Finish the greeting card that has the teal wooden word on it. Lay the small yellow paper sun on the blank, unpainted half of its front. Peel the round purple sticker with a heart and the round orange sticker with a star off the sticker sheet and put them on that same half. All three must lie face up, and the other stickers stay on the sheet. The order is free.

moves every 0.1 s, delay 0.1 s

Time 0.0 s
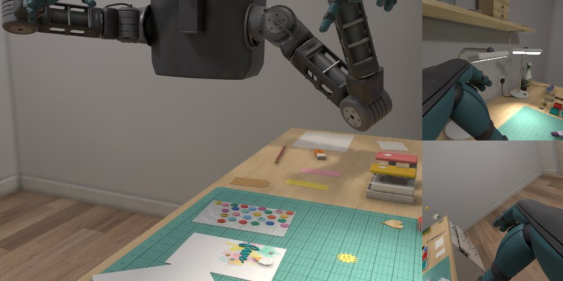C514 R425491495539551423409509460096t515488623i521606624m504606625r487607622e364494598 L562493459464568436447542574096t515512623i521394624m504394625r487393622e601550543

hold
Lm500502500
Li498500500m500519499r500511501
Li496500500m500544485r500542494
Li495500500m502556462r502564467
Lm502542456r503552448
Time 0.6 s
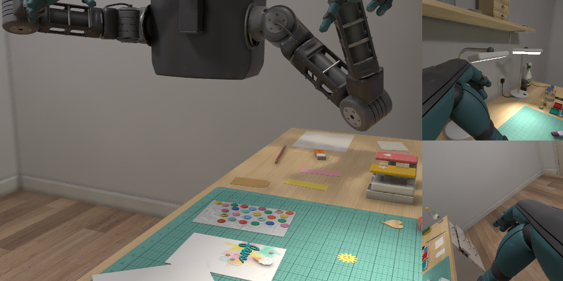C514 R425491495539551423409509460096t515488623i521606624m504606625r487607622e364494598 L562493459464568436447542574086t515512623i518395624m504427618r487421620e601550543

Li498500500m502519468r503525455
Lr501503475
Lm500501494r500500492
Lt500499500i499501500m500500495r500499496
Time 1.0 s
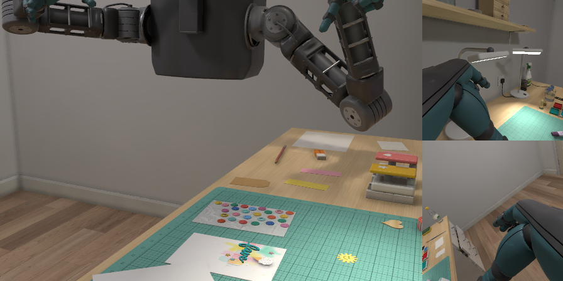C514 R425491495539551423409509460096t515488623i521606624m504606625r487607622e364494598 L562493459464568436447542574071t515512623i516395624m506457579r490460569e601550543

L498501499501502499500t500488501i499511501r500500498
L495503496503504496500t500486501
L491506493506508493500t500486499i500515496
L488508491508510491500t500489493i500513489
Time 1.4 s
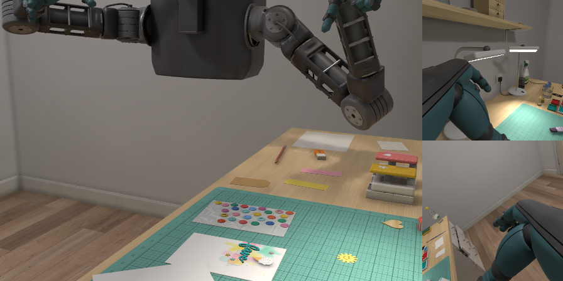C514 R425491495539551423409509460096t515488623i521606624m504606625r487607622e364494598 L561494459464571439452542577054t515500624i515405625m506457574r490460566e601549542

L486512490508512490500t500487485i501514483
L484516489509513489500t500489485i501511487
L483520489509513489500t501489489i502510493
L483521489509513489500t502486495i502510499
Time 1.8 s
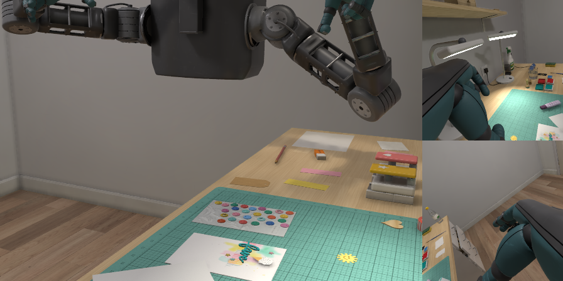C514 R425491495539551423409509460096t515488623i521606624m504606625r487607622e364494598 L555500455466583455472537589030t516485610i516423608m506457574r490460566e604542539

L485523489509513489500t502485498i502512500
L487524490509513490500t501490499i501511500
L488525492509512490500i500506500
L488525493508512489500i500503500
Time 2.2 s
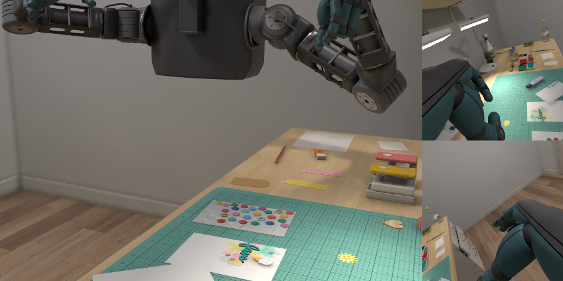C514 R425491495539551423409509460096t515488623i521606624m504606625r487607622e364494598 L549510451473592472494528596008t517470607i518437608m506457574r490460566e606537537

L490525493508513489500t500503500i501503499
L491526493509513490500t500499498i502509496m500500498r500500498
L492523495509513490500t500499499i500502499m500499500r499500500
L493519496509513489500t500493498i500505498m500500499r500500499
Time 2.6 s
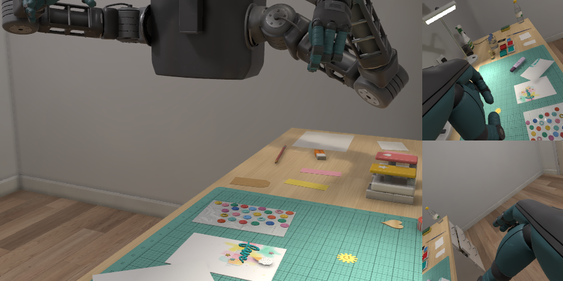C514 R425491495539551423409509460096t515488623i521606624m504606625r487607622e364494598 L545521449483598487514515598005t517470606i519443606m506457573r490460565e605533533

L496514497508511490500t500498501i499495502m500500501r500500501
L497510497506509492500m500500501
L498507499504506495500
hold
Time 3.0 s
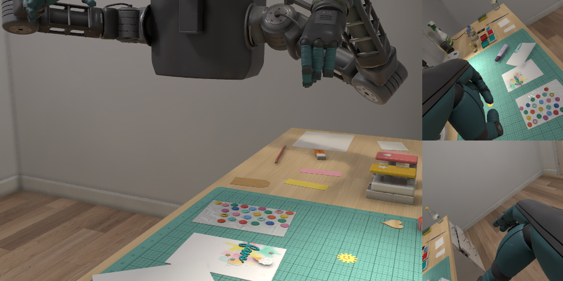C514 R425491495539551423409509460096t515488623i521606624m504606625r487607622e364494598 L544526448495600499530502595004t517467606i518439607m506456574r490460566e603530529

hold
hold
L497504497
L494510495
L491517492
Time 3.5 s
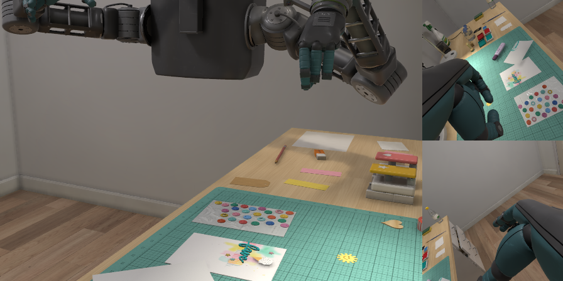C514 R425491495539551423409509460096t515488623i521606624m504606625r487607622e364494598 L544527448496600500531501595005t517467606i518438608m506456574r490460566e602530528

L489522490
L486529486
L483534484
L482535483
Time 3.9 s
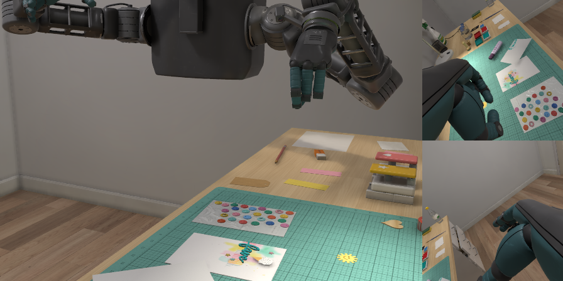C514 R425491495539551423409509460096t515488623i521606624m504606625r487607622e364494598 L539536444496600500531501595005t517467606i518438608m506456574r490460566e598533527

L483532484
L487526487
L490520491
L493514493
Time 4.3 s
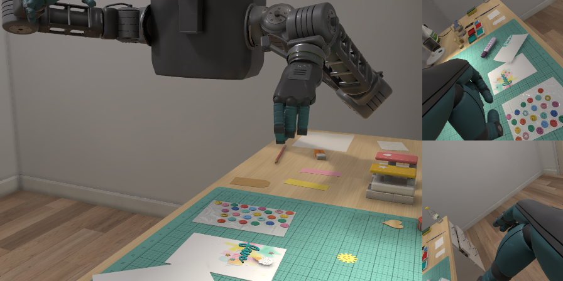C514 R425491495539551423409509460096t515488623i521606624m504606625r487607622e364494598 L533549438496600500531501595005t517467606i518438608m506456574r490460566e593538526

L495511495
L497505497
hold
L500500500
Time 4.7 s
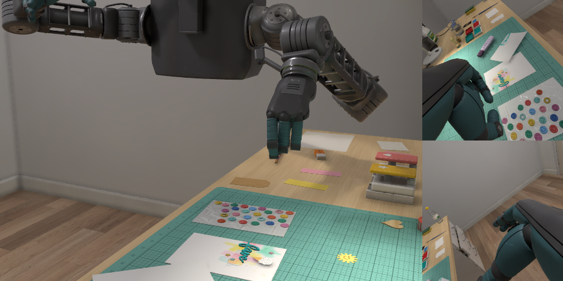C514 R425491495539551423409509460096t515488623i521606624m504606625r487607622e364494598 L530553435496600500531501595005t517467606i518438608m506456574r490460566e590540525

hold
L500501500
L501507500500501500500
L501515499500503500500
L502525499500505500500
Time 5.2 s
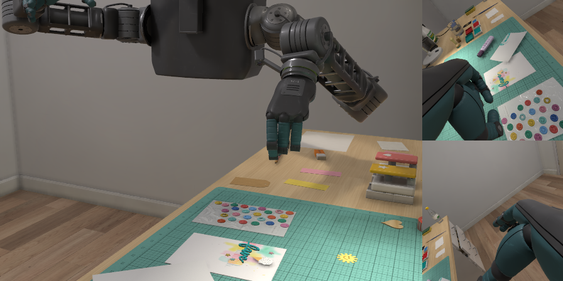C514 R425491495539551423409509460096t515488623i521606624m504606625r487607622e364494598 L530554435496600500531501595005t517467606i518438608m506456574r490460566e590540525

L501531499500507500500
L501532500500507500500
L501529500500507500500
L501523500500506500500
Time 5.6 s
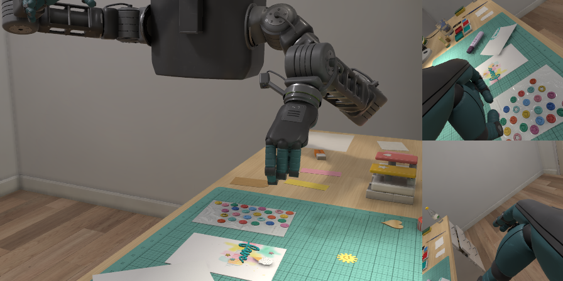C514 R425491495539551423409509460096t515488623i521606624m504606625r487607622e364494598 L531566435496600500539501592005t517467606i518438608m506456574r490460566e591543528

L501516499500504500500
L500508499499502500500
L500503500
hold
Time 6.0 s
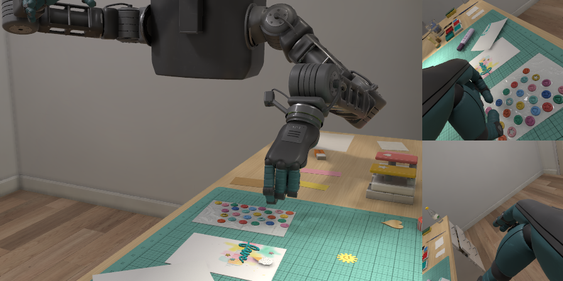C514 R425491495539551423409509460096t515488623i521606624m504606625r487607622e364494598 L531573435496600500545501589005t517467606i518438608m506456574r490460566e592545530

L500500500
hold
L498504500
L496508501
L496513502
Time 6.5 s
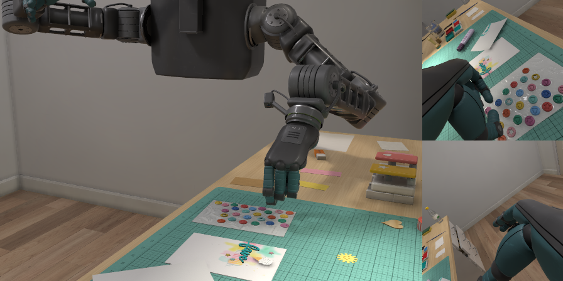C514 R425491495539551423409509460096t515488623i521606624m504606625r487607622e364494598 L531573435496600500545502589005t517467606i518438608m506456574r490460566e592545530

L497515502
L499514501
L500510500
L500507500
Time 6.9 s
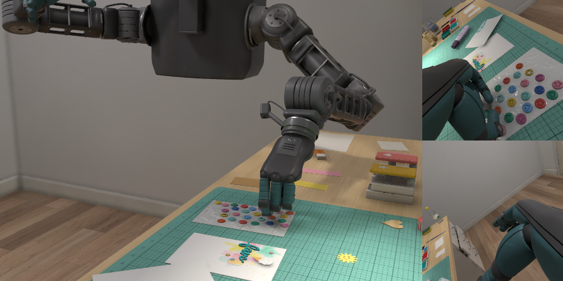C514 R425491495539551423409509460096t515488623i521606624m504606625r487607622e364494598 L530579435496600500545502589005t517467606i518438608m506456574r490460566e591547531

L500506500
L500505500
L500504500
hold
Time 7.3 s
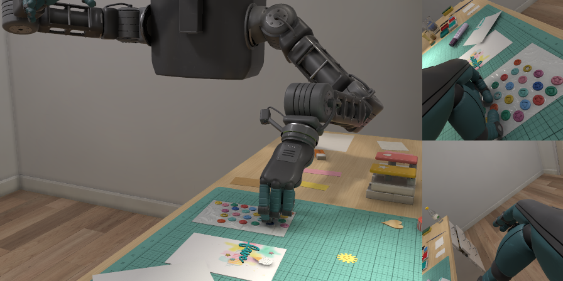C514 R425491495539551423409509460096t515488623i521606624m504606625r487607622e364494598 L530581435496600500545502589004t517467606i518439607m506456574r490460566e591548532

L500503500501500500500
hold
L500503501i499499501
Lt500496501i500504501
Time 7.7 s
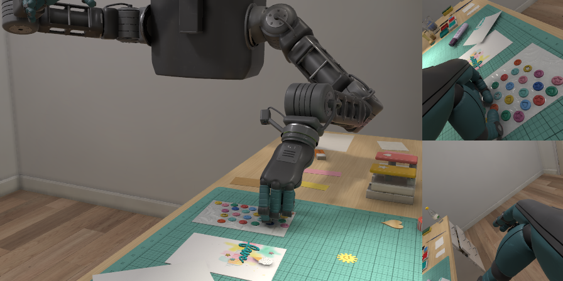C514 R425491495539551423409509460096t515488623i521606624m504606625r487607622e364494598 L530581435496600500545502589004t517467606i518439607m506456574r490460566e591548531

hold
Lt500501501i500504501
Lt500501500i500501500
Lt501498498i501502498m500500499r500500499
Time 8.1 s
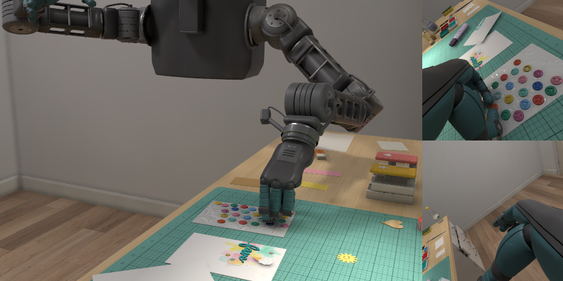C514 R425491495539551423409509460096t515488623i521606624m504606625r487607622e364494598 L530581435496600500545502589001t517466607i518442608m506456574r490460566e591548531

Lt501496498i501503498m500500497r500500497
hold
L500500501m500500497r500500497
L500497501m500500497r500500497
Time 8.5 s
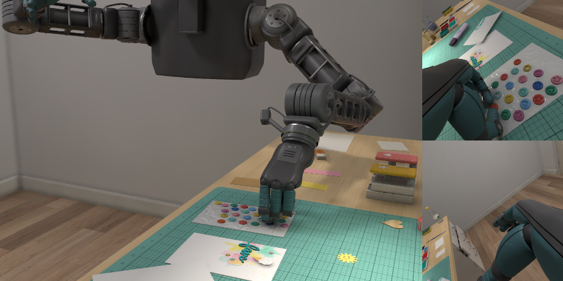C514 R425491495539551423409509460096t515488623i521606624m504606625r487607622e364494598 L530581435496600500545502589002t518466606i519442607m506456572r490460563e591548531

L500493501
L500490500m500500497r500500497
L500488499t500497499i500503499m500500497
L500488500t500498499i500502499r500499498e503493497
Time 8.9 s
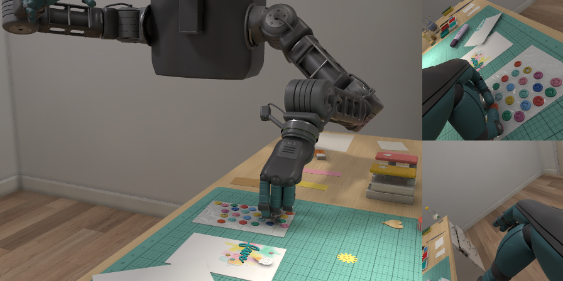C514 R425491495539551423409509460096t515488623i521606624m504606625r487607622e364494598 L530579435496600500545501589002t518466606i519442608m506456568r490460560e591547531

L500491500m500500499r500499500
Lm500500501
hold
hold
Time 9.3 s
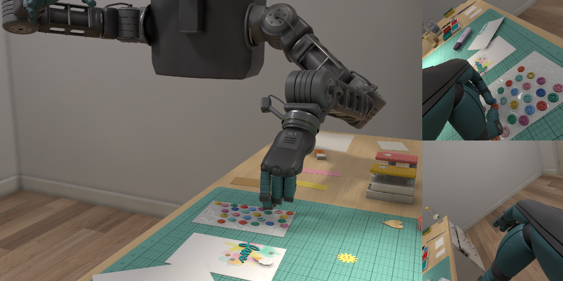C514 R425491495539551423409509460096t515488623i521606624m504606625r487607622e364494598 L530575435496600500545501589002t518466606i518442608m506456567r490459559e592545530

L495498496
L489495491
L480493485
L474493480
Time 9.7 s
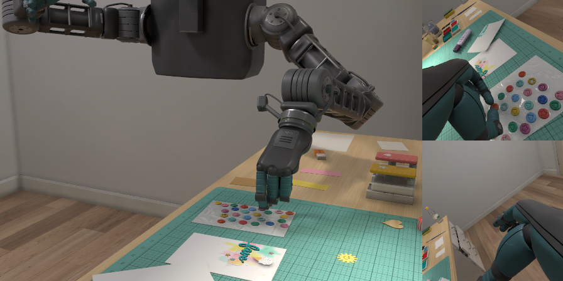C514 R425491495539551423409509460096t515488623i521606624m504606625r487607622e364494598 L527574433496600501545501589002t518466606i518442608m506456567r490459559e589545528

L467494474
L461495470
L458499468
L459503469
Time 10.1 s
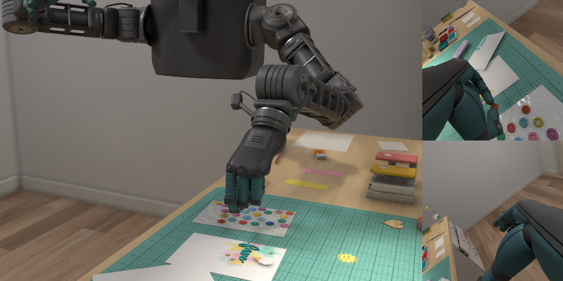C514 R425491495539551423409509460096t515488623i521606624m504606625r487607622e364494598 L513572422496600501545501589002t518466606i518442608m506456567r490459559e575544520

L468509475499500500500t500497499i501503499r500500501
L477512482
L487514489m500500499r500499500
L492512494t500496499i500504498r500499499
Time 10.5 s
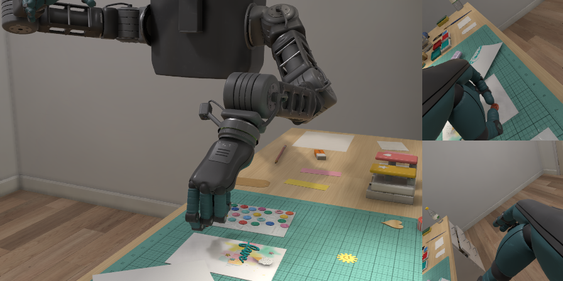C514 R425491495539551423409509460096t515488623i521606624m504606625r487607622e364494598 L501576413496600501545501589001t518466606i519442608m506456567r490459560e557539513

L496511497m500499498r500499498
L499509498
L500508499t500497499i500503499
L500506500m500501501r500501501
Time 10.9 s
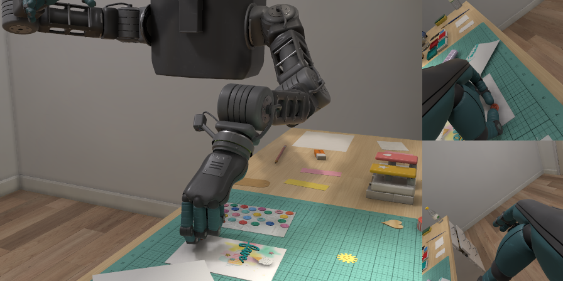C514 R425491495539551423409509460096t515488623i521606624m504606625r487607622e364494598 L500580411496600501545501589002t517466607i518442608m506455565r490458558e554538512

Lm500501502
Lr500501502
hold
hold
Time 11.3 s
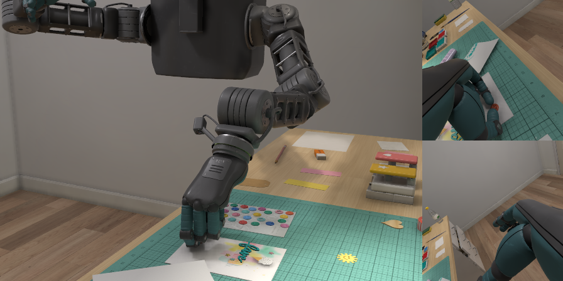C514 R425491495539551423409509460096t515488623i521606624m504606625r487607622e364494598 L499581411496600500545501589001t517466607i518442608m506456567r490459560e553539513

Lt500499499i500501499
Lt500501500i500501500r500500499
Lt500502500i500498500
Lt500503500i500497500
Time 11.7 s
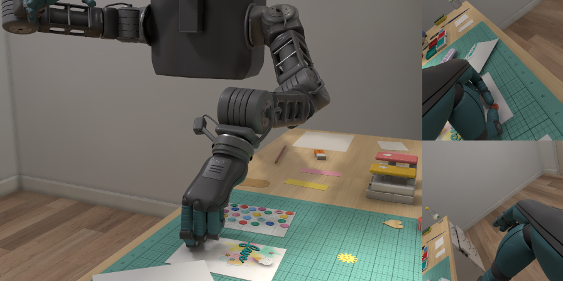C514 R425491495539551423409509460096t515488623i521606624m504606625r487607622e364494598 L499581411496600500545501589002t517466607i518442608m506456567r490459560e554539513

hold
L500501500
L500499500
L500496500i499499501
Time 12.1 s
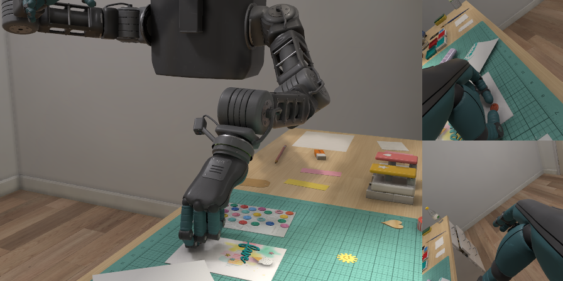C514 R425491495539551423409509460096t515488623i521606624m504606625r487607622e364494598 L500581411496600501545501589005t517468606i518440608m506456567r490459559e554539513

L501491503500501500500i499498501r500500501
L503486507t500499500i499499500m500500503r500501503
L506484515500502500500i500500499m500500505r500501505
L511484525500502500500m500500505r500501505
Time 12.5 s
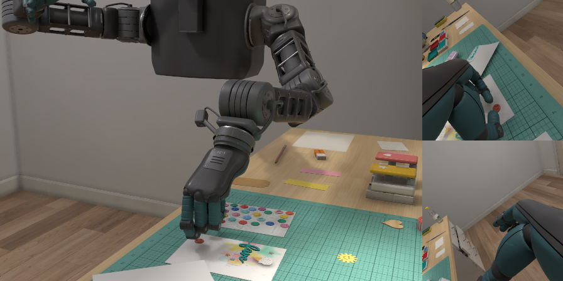C514 R425491495539551423409509460096t515488623i521606624m504606625r487607622e364494598 L500577413496600500546501589006t517468607i518438608m506456569r490459561e555539513

L515487537500503500500m500500502
L519491546500503500500m500500502r500500502
L519496547501503500500m500500502
L516499540501503500500e538507519
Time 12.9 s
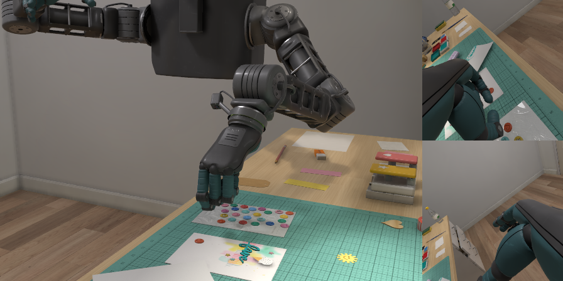C514 R425491495539551423409509460096t515488623i521606624m504606625r487607622e364494598 L507572429496600499549502587005t517468606i518438608m506457573r490460565e570545519

L511502529501503500500
L508504521501503500500
L505504513
L503502506
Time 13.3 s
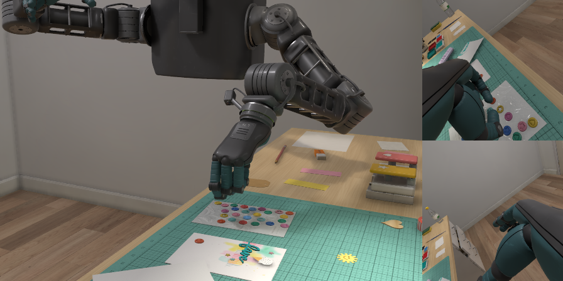C514 R425491495539551423409509460096t515488623i521606624m504606625r487607622e364494598 L511573440497600500552501585005t517467606i518438608m506457574r490460566e582548526

hold
hold
hold
L497504501
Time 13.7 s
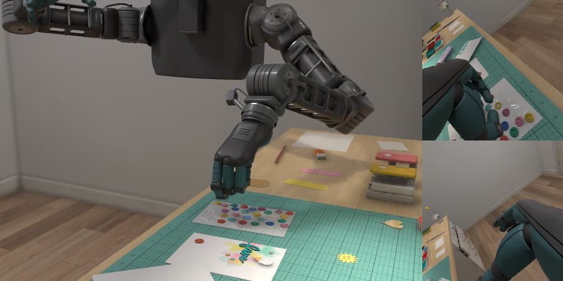C514 R425491495539551423409509460096t515488623i521606624m504606625r487607622e364494598 L512573441497600501553501585005t517467606i518438608m506457574r490460566e584548527

L495508502
L495512503
L496513502
L498512501
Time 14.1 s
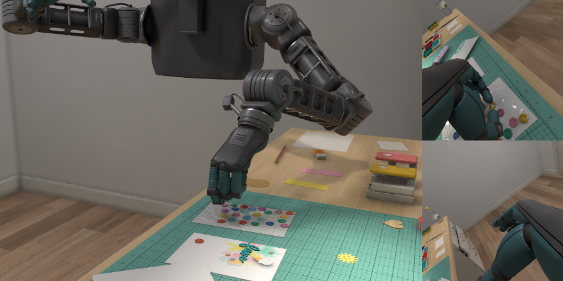C514 R425491495539551423409509460096t515488623i521606624m504606625r487607622e364494598 L510576442497600501553501585005t517467606i518438608m506457574r490460566e583549527

L499510501
L500508500
L500507500
L500505500
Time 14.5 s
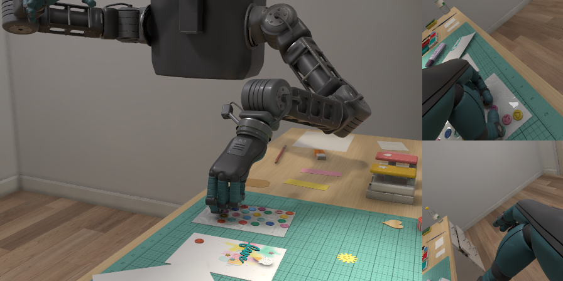C514 R425491495539551423409509460096t515488623i521606624m504606625r487607622e364494598 L510580442497600501553501585005t517467606i518438608m506457574r490460566e583550528

L500503500
L500503501
L500503501t500496500i500504501
hold
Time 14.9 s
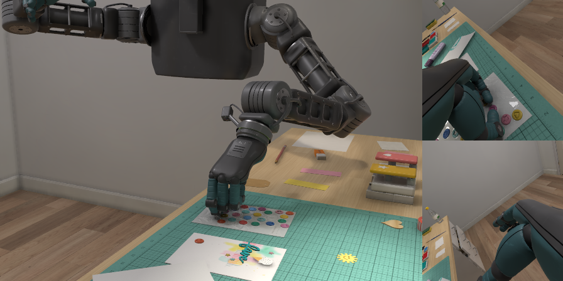C514 R425491495539551423409509460096t515488623i521606624m504606625r487607622e364494598 L509581442496600500553501585004t517467606i518439607m506457574r490460566e583550528

Lt500499500i500504501
Lt500501500i500501500
Lt501499499i501502499m500500499r500500499
Lt501497498i501503498m500500497r500500497
L500502501
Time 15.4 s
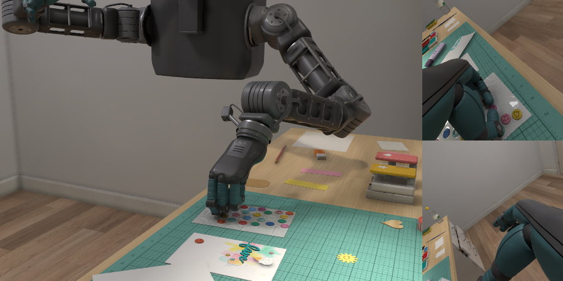C514 R425491495539551423409509460096t515488623i521606624m504606625r487607622e364494598 L510581441496600500552501585002t517466606i519442607m506457573r490460565e583551528

L500500501t500496499m500500497r500500497
L500497501m500500497r500500497
L500493501
L500490500i500504499m500500497r500500497
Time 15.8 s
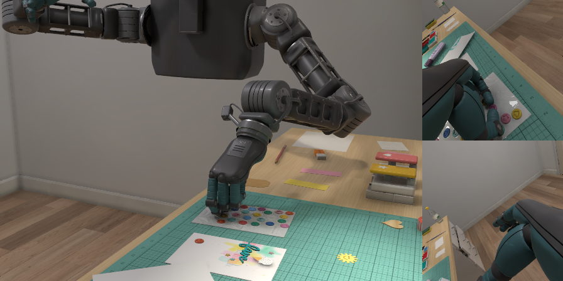C514 R425491495539551423409509460096t515488623i521606624m504606625r487607622e364494598 L510581442497600501553501585002t517466606i519442607m506457569r490460561e583550528

L500488499
L500488500m500500497r500499498
L500492500
hold
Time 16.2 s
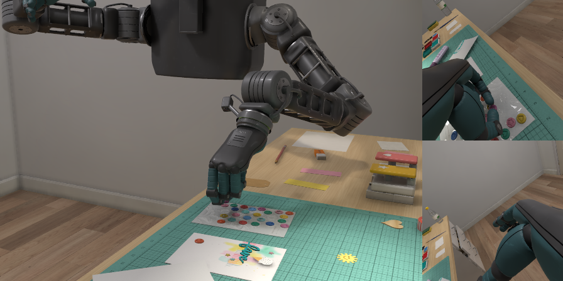C514 R425491495539551423409509460096t515488623i521606624m504606625r487607622e364494598 L509576442497600501553501585001t517466607i518442608m506457566r490459559e583549527

Lt501496498m500499499r500499499
L500500500
L500499499
L498497494
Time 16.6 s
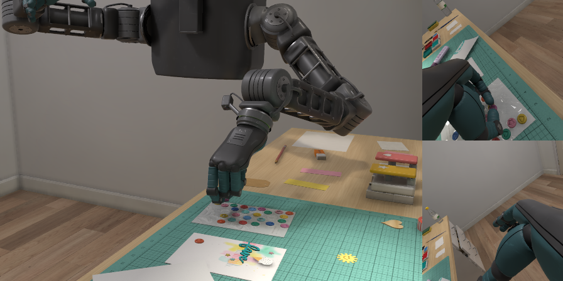C514 R425491495539551423409509460096t515488623i521606624m504606625r487607622e364494598 L510576442497600501553501585002t518466607i518442608m506456565r490458558e583549527

L495495486
L491493477
L488493468
L485494459t500497498i501503498
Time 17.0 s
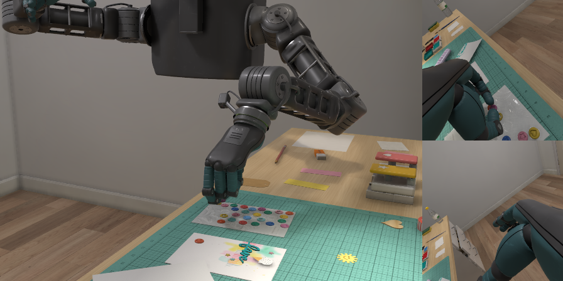C514 R425491495539551423409509460096t515488623i521606624m504606625r487607622e364494598 L507574435497600501553501585002t518466607i518442608m506456565r490458557e578548524

L483495452i501502499m500500501r500500501
L482499450499500500500m500500502r500500502
L483502451
L486508459i500504498
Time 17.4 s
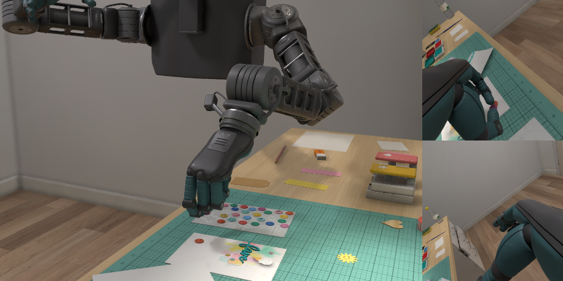C514 R425491495539551423409509460096t515488623i521606624m504606625r487607622e364494598 L500573416496600501553501585002t518466606i519442608m506456566r490458559e562540514

L490510469t500496499
L494513479m500500499r500500499
L496513487
L498512494m500500498r500500498
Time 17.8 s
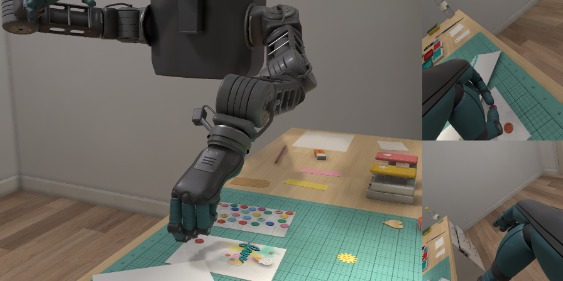C514 R425491495539551423409509460096t515488623i521606624m504606625r487607622e364494598 L496577405496600501553501585002t517466607i518442608m506456566r490458559e545529508

L499509497
L500507499
L500506499
hold
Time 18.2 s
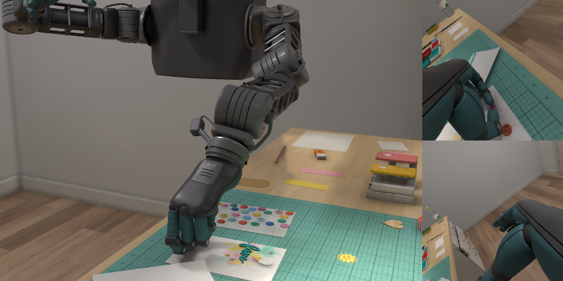C514 R425491495539551423409509460096t515488623i521606624m504606625r487607622e364494598 L496580404496600501553501585002t517466607i518442608m507456565r490458557e540525508

hold
hold
hold
Lt500498499i500502499
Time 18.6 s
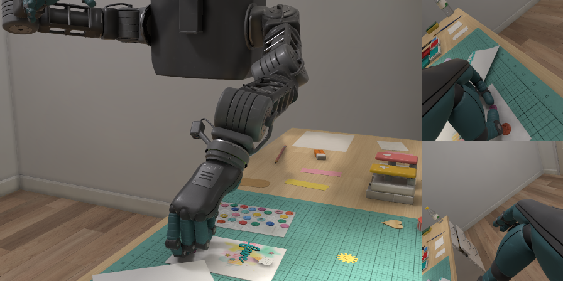C514 R425491495539551423409509460096t515488623i521606624m504606625r487607622e364494598 L496581404496600501553501585002t517466607i518442608m507456565r490458557e540525508

Lt500501500i500499500
Lt500503501i500497500
hold
Lt500502500i499497500m500500501r500500501
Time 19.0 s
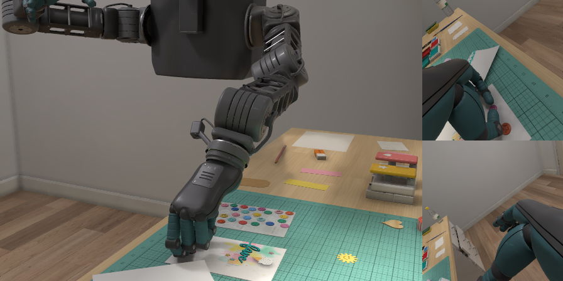C514 R425491495539551423409509460096t515488623i521606624m504606625r487607622e364494598 L496581404496600501553501585004t517467607i518440608m506456565r490458557e540525508

hold
L500498501i500499500
L500494500t500503500i499496500m500501503r500501502
L504491500500499500500t500507501i499493500m500501505r500501505
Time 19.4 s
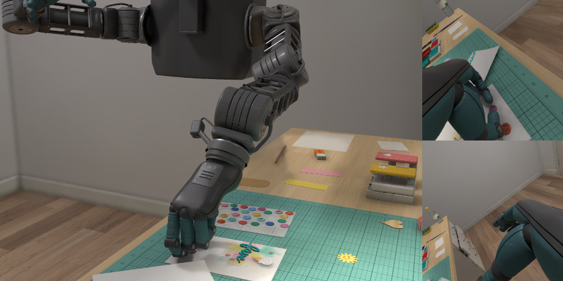C514 R425491495539551423409509460096t515488623i521606624m504606625r487607622e364494598 L496581404496600501553501585006t517468607i518438608m506456566r490458558e540526508

L509488499500497501500m500500506r500501505
L520489498501495502500t500504500m500500505r500501505
L529489497502493502500t500501499m500500504
L539492496502492502500r500500502
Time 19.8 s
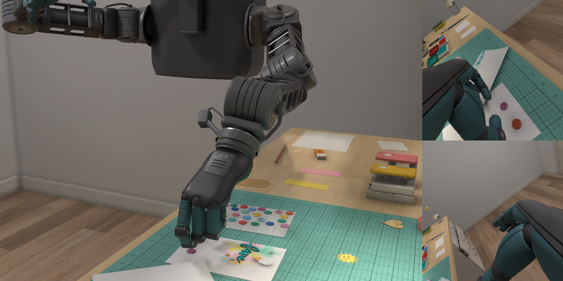C514 R425491495539551423409509460096t515488623i521606624m504606625r487607622e364494598 L501576403494600501548502588016t517475607i517432608m506456572r490460564e545527508

L545492495502492503500
L550495495502492503500r500500501
L550496495502492503500
L550497495501492502500
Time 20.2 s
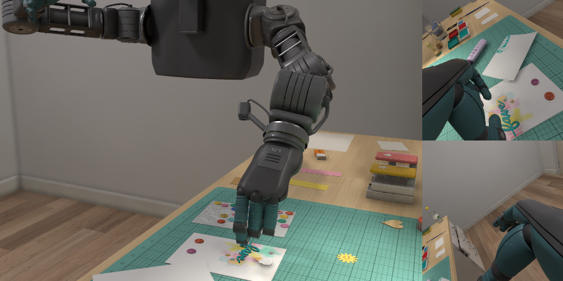C514 R425491495539551423409509460096t515488623i521606624m504606625r487607622e364494598 L520573401490599503538501592015t517475607i517431608m506457574r490460566e555529508

L551499495501492502500
L550500495502492503500
L549502495502492503500
L542502495502492502500
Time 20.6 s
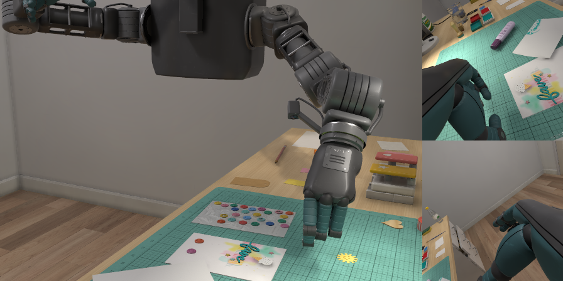C514 R425491495539551423409509460096t515488623i521606624m504606625r487607622e364494598 L540573399486599504527500596015t517475607i517431608m506457574r490460566e564529509

L534503496501492502500
L524503497501493502500
L518504498501495501500
L510501499501497501500
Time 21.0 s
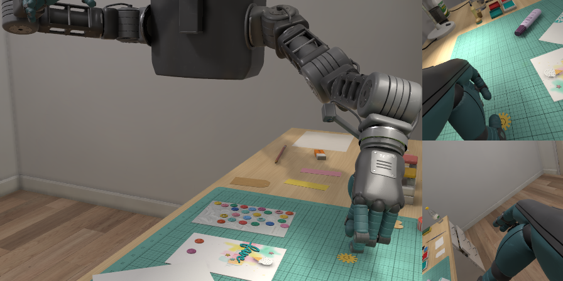C514 R425491495539551423409509460096t515488623i521606624m504606625r487607622e364494598 L553574398483598504517499598015t517475607i517431608m506457574r490460566e568527509

hold
L500500500
hold
hold
L498502502500498500500
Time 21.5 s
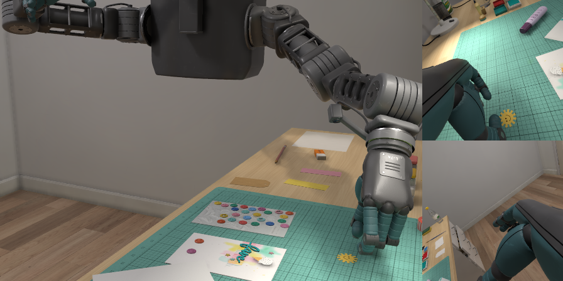C514 R425491495539551423409509460096t515488623i521606624m504606625r487607622e364494598 L554574398482598505516498599015t517475607i517431608m506457574r490460566e568525509

L495505505500495500500
L493510507500492500500e514518512
L492513508500490500500e513518511
L494512506500490500500
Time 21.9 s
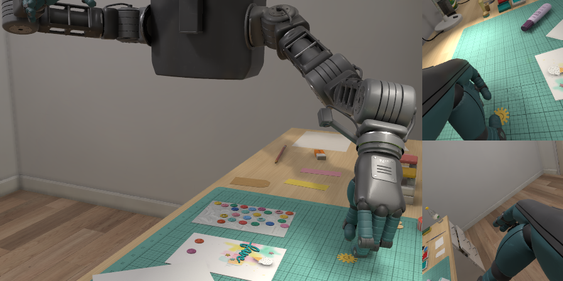C514 R425491495539551423409509460096t515488623i521606624m504606625r487607622e364494598 L552577400482598503508498600015t517475607i517431608m506457574r490460566e571530511

L496510503500491500500
L499508500
L500508500500498500500
L500505500
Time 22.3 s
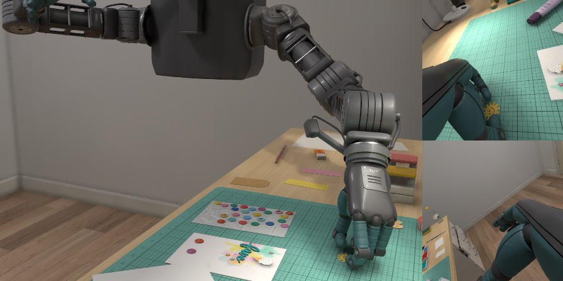C514 R425491495539551423409509460096t515488623i521606624m504606625r487607622e364494598 L551581401482598501498498600015t517475607i517431608m506457574r490460566e573535514

hold
L500502501
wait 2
Li500499500
L500503501t500496500i500503500
Lt500495500i500505500
hold
Li500505500
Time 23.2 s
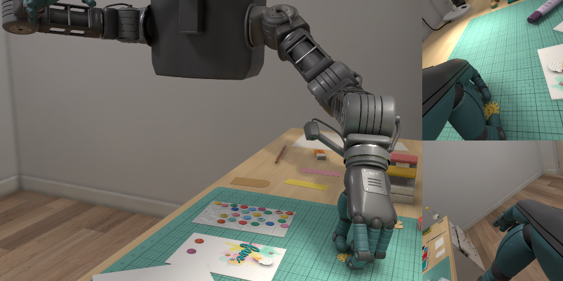C514 R425491495539551423409509460096t515488623i521606624m504606625r487607622e364494598 L551581400482598501497498600012t517473606i517434607m506457574r490460566e573535514

Li500505500
Lt500502500i500501500
Lm500500499r500500499
Li500499499
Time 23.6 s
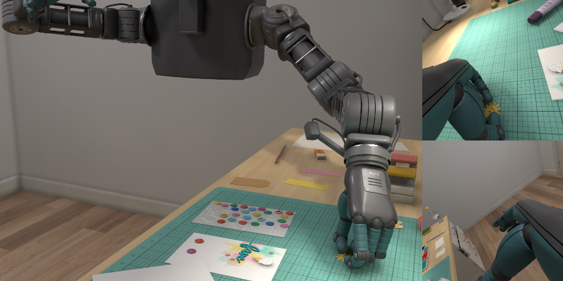C514 R425491495539551423409509460096t515488623i521606624m504606625r487607622e364494598 L551581400482598501497499600009t517471607i518437608m507457574r490460566e573535514

Lt500499500i500501500
hold
hold
L500502501
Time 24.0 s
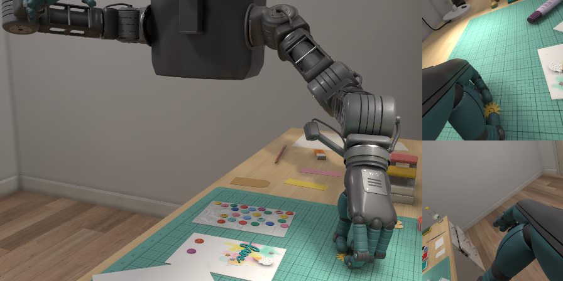C514 R425491495539551423409509460096t515488623i521606624m504606625r487607622e364494598 L551581400482598501497498600010t517471606i518437607m507457573r490460565e573535514

hold
L500501501
hold
L500500501
L500499501
L500498500
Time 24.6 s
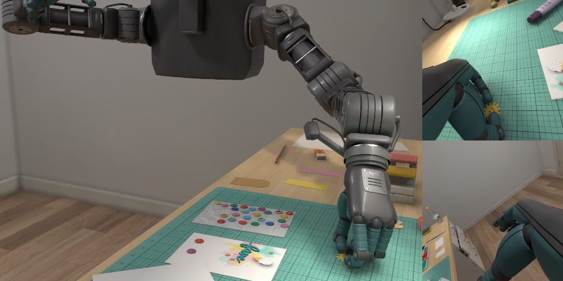C514 R425491495539551423409509460096t515488623i521606624m504606625r487607622e364494598 L551581401482598501497498600009t517471607i518437608m507457573r490460565e573535514

L500496500m500500499r500500499
L500492499
L500490500
L500489500
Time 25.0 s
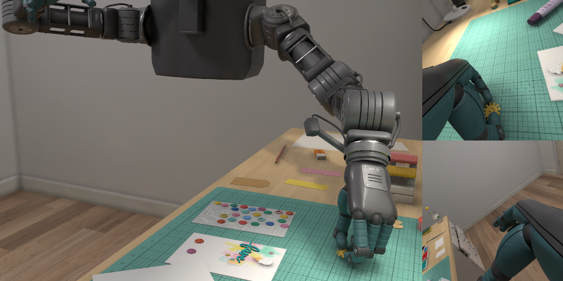C514 R425491495539551423409509460096t515488623i521606624m504606625r487607622e364494598 L551579401482598501497498600009t517471607i518437608m507457572r490460564e573535514

L500489500
hold
L500496499
hold
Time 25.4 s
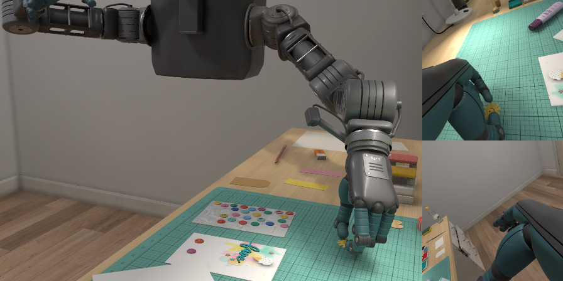C514 R425491495539551423409509460096t515488623i521606624m504606625r487607622e364494598 L551576401482598501497498600009t517471607i518437608m507457572r490460564e574534514

hold
L492498501500501500500
L484496502500503500500
L474494503500504500500
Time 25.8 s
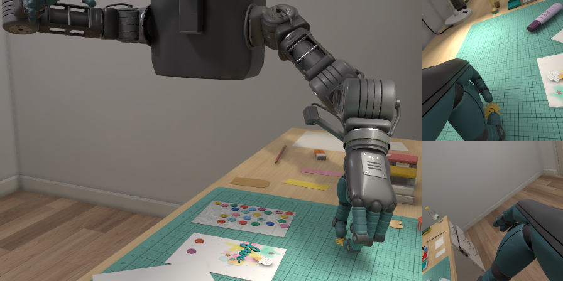C514 R425491495539551423409509460096t515488623i521606624m504606625r487607622e364494598 L549575401482598501498498600009t517471607i518437608m507457572r490460564e573534513

L467494504500505500500
L459494504500506500500
L453495505500506500500
L451497505500506500500
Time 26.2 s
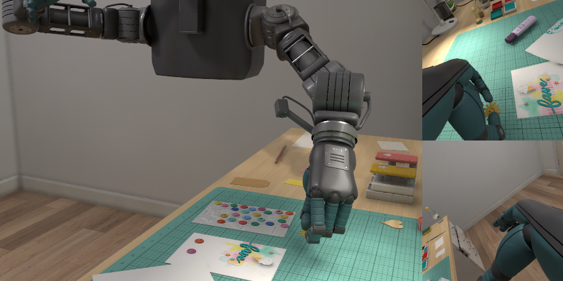C514 R425491495539551423409509460096t515488623i521606624m504606625r487607622e364494598 L535573402482598503506498600009t517471607i518437608m507457572r490460564e569534513

L451499506500506500500
L451502505500506500500
L452505505500506501500
L460509504500506500500
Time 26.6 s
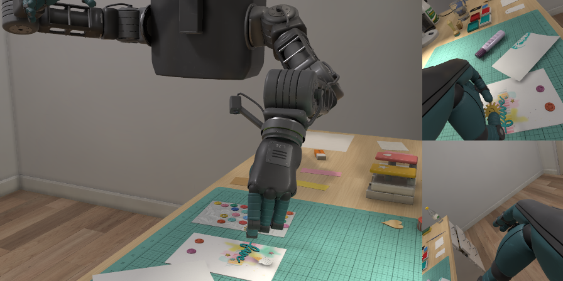C514 R425491495539551423409509460096t515488623i521606624m504606625r487607622e364494598 L515573405482598504514498599009t517471607i518437608m507457572r490460564e560535511

L470511504500506500500
L480511502500505500500
L488512501500504500500
L494511501
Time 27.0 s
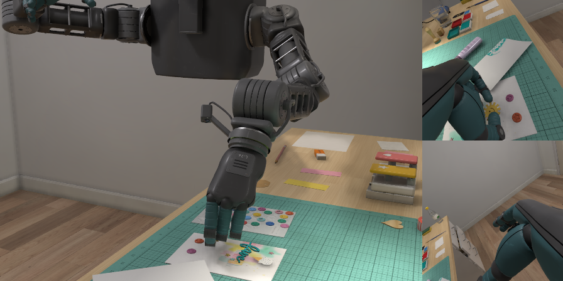C514 R425491495539551423409509460096t515488623i521606624m504606625r487607622e364494598 L504577406482598506521498598009t517471607i518437608m507457572r490460564e552534510

L498509500
L499506500
L500504500
L500502500
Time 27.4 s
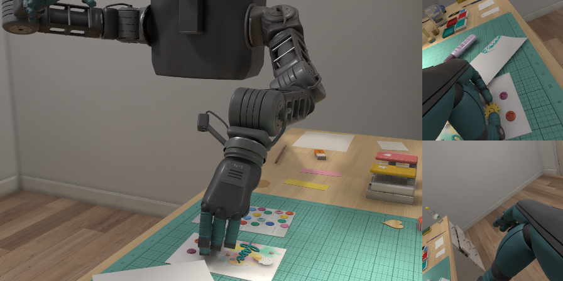C514 R425491495539551423409509460096t515488623i521606624m504606625r487607622e364494598 L502580406483598506523498597009t517471607i518437608m507457572r490460564e550535510

hold
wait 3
Li500501500
Lt500502500i500498500
Lt499505500i499495500
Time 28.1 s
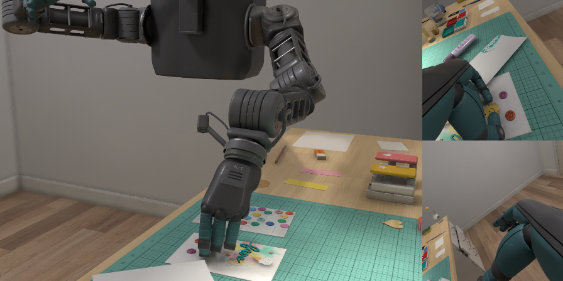C514 R425491495539551423409509460096t515488623i521606624m504606625r487607622e364494598 L503581406483598506523498597009t517471607i518437608m507457572r490460564e550535511

Lt499505501i499493500m500500501
Lt499503500r500500501
Lt500501500m500500502
Lr500500502
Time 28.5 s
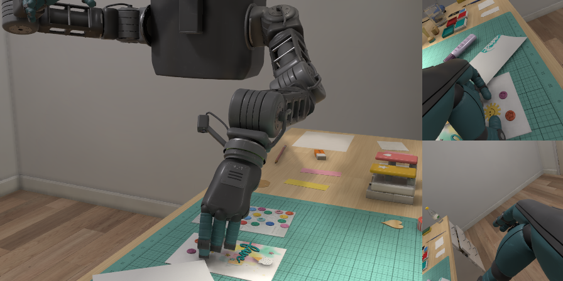C514 R425491495539551423409509460096t515488623i521606624m504606625r487607622e364494598 L503581406483598506523498597017t517476607i517430608m507457573r490460564e550535511

Lt499507500i499493499
L500498500
L500497500
L500497500t500502500i500498500
L500497500
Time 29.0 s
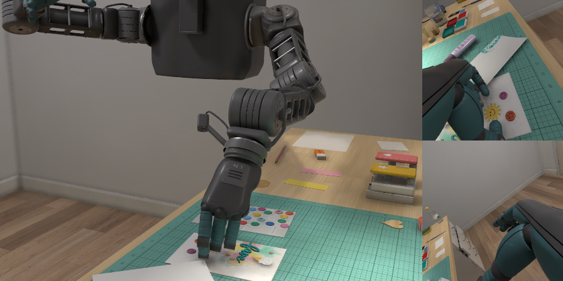C514 R425491495539551423409509460096t515488623i521606624m504606625r487607622e364494598 L503580406483598506523498597027t516483607i516423607m507457574r490460566e551535510

L500497500
L500497500t500501500i500499500
L500496500
L500494500499499501500t499507508i499495508
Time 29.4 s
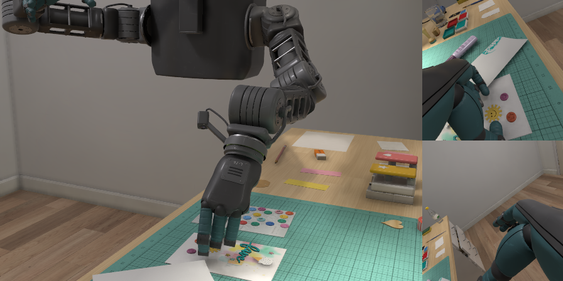C514 R425491495539551423409509460096t515488623i521606624m504606625r487607622e364494598 L503579406483598506523498597028t516483607i516423607m507457574r490460566e551535510

L501491500499498503500i499496508
L504486502498497505500i499496507
L508478504498497506500i500497503e521506505
L516472507497496507500t500501501i500498501e530508507
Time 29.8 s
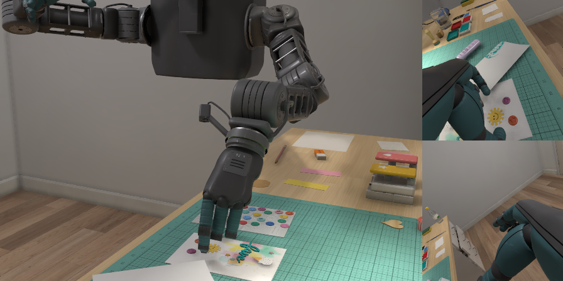C514 R425491495539551423409509460096t515488623i521606624m504606625r487607622e364494598 L503575406479598504520500598037t515490614i515418615m507457574r490460566e553536511

L526468511497496508500e538509510
L531470514497496508500
L529475514498496508500
L524483512498496507500
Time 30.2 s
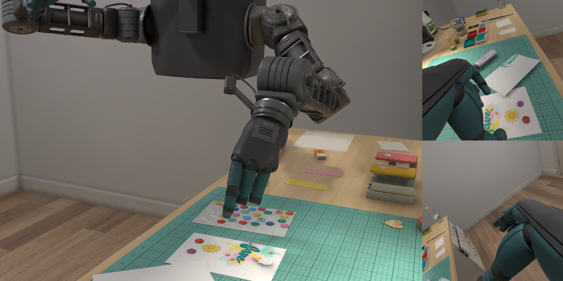C514 R425491495539551423409509460096t515488623i521606624m504606625r487607622e364494598 L512563410469595498514507599039t515491615i515416616m507457574r490460566e568540515

L518488509498496506500
L512493505
L506497502500499502500
hold
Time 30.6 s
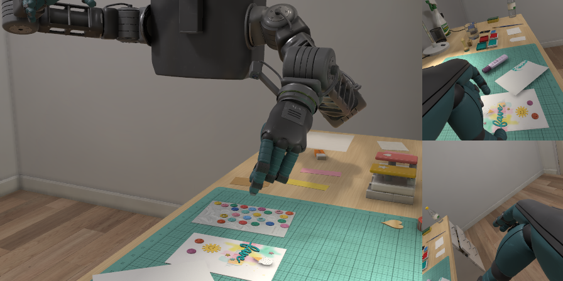C514 R425491495539551423409509460096t515488623i521606624m504606625r487607622e364494598 L519557414462592493509511599039t515491615i515416616m507457574r490460566e577542519

hold
hold
hold
hold
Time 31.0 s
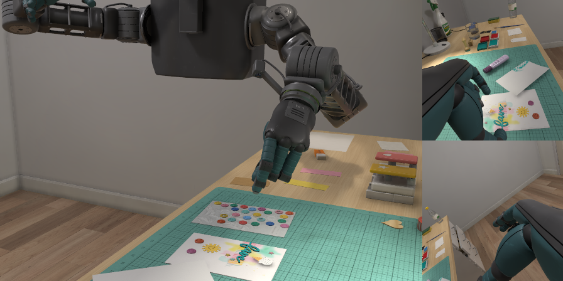C514 R425491495539551423409509460096t515488623i521606624m504606625r487607622e364494598 L520557414461592494508510599039t515491615i515416616m507457574r490460566e577542520

hold
hold
hold
hold
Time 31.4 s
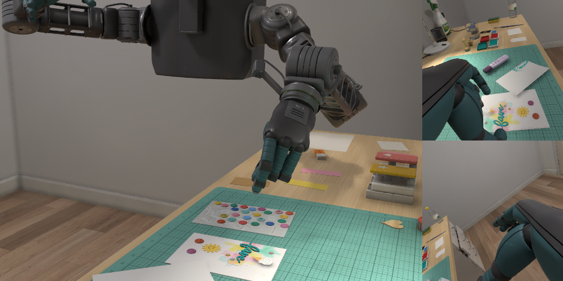C514 R425491495539551423409509460096t515488623i521606624m504606625r487607622e364494598 L520557414462592494508510599039t515491615i515416616m507457574r490460566e577542520

hold
hold
hold
hold
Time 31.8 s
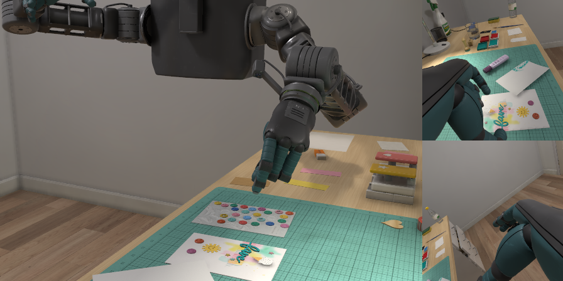C514 R425491495539551423409509460096t515488623i521606624m504606625r487607622e364494598 L520557414462592494508510599039t515491615i515416616m507457574r490460566e577542520

done
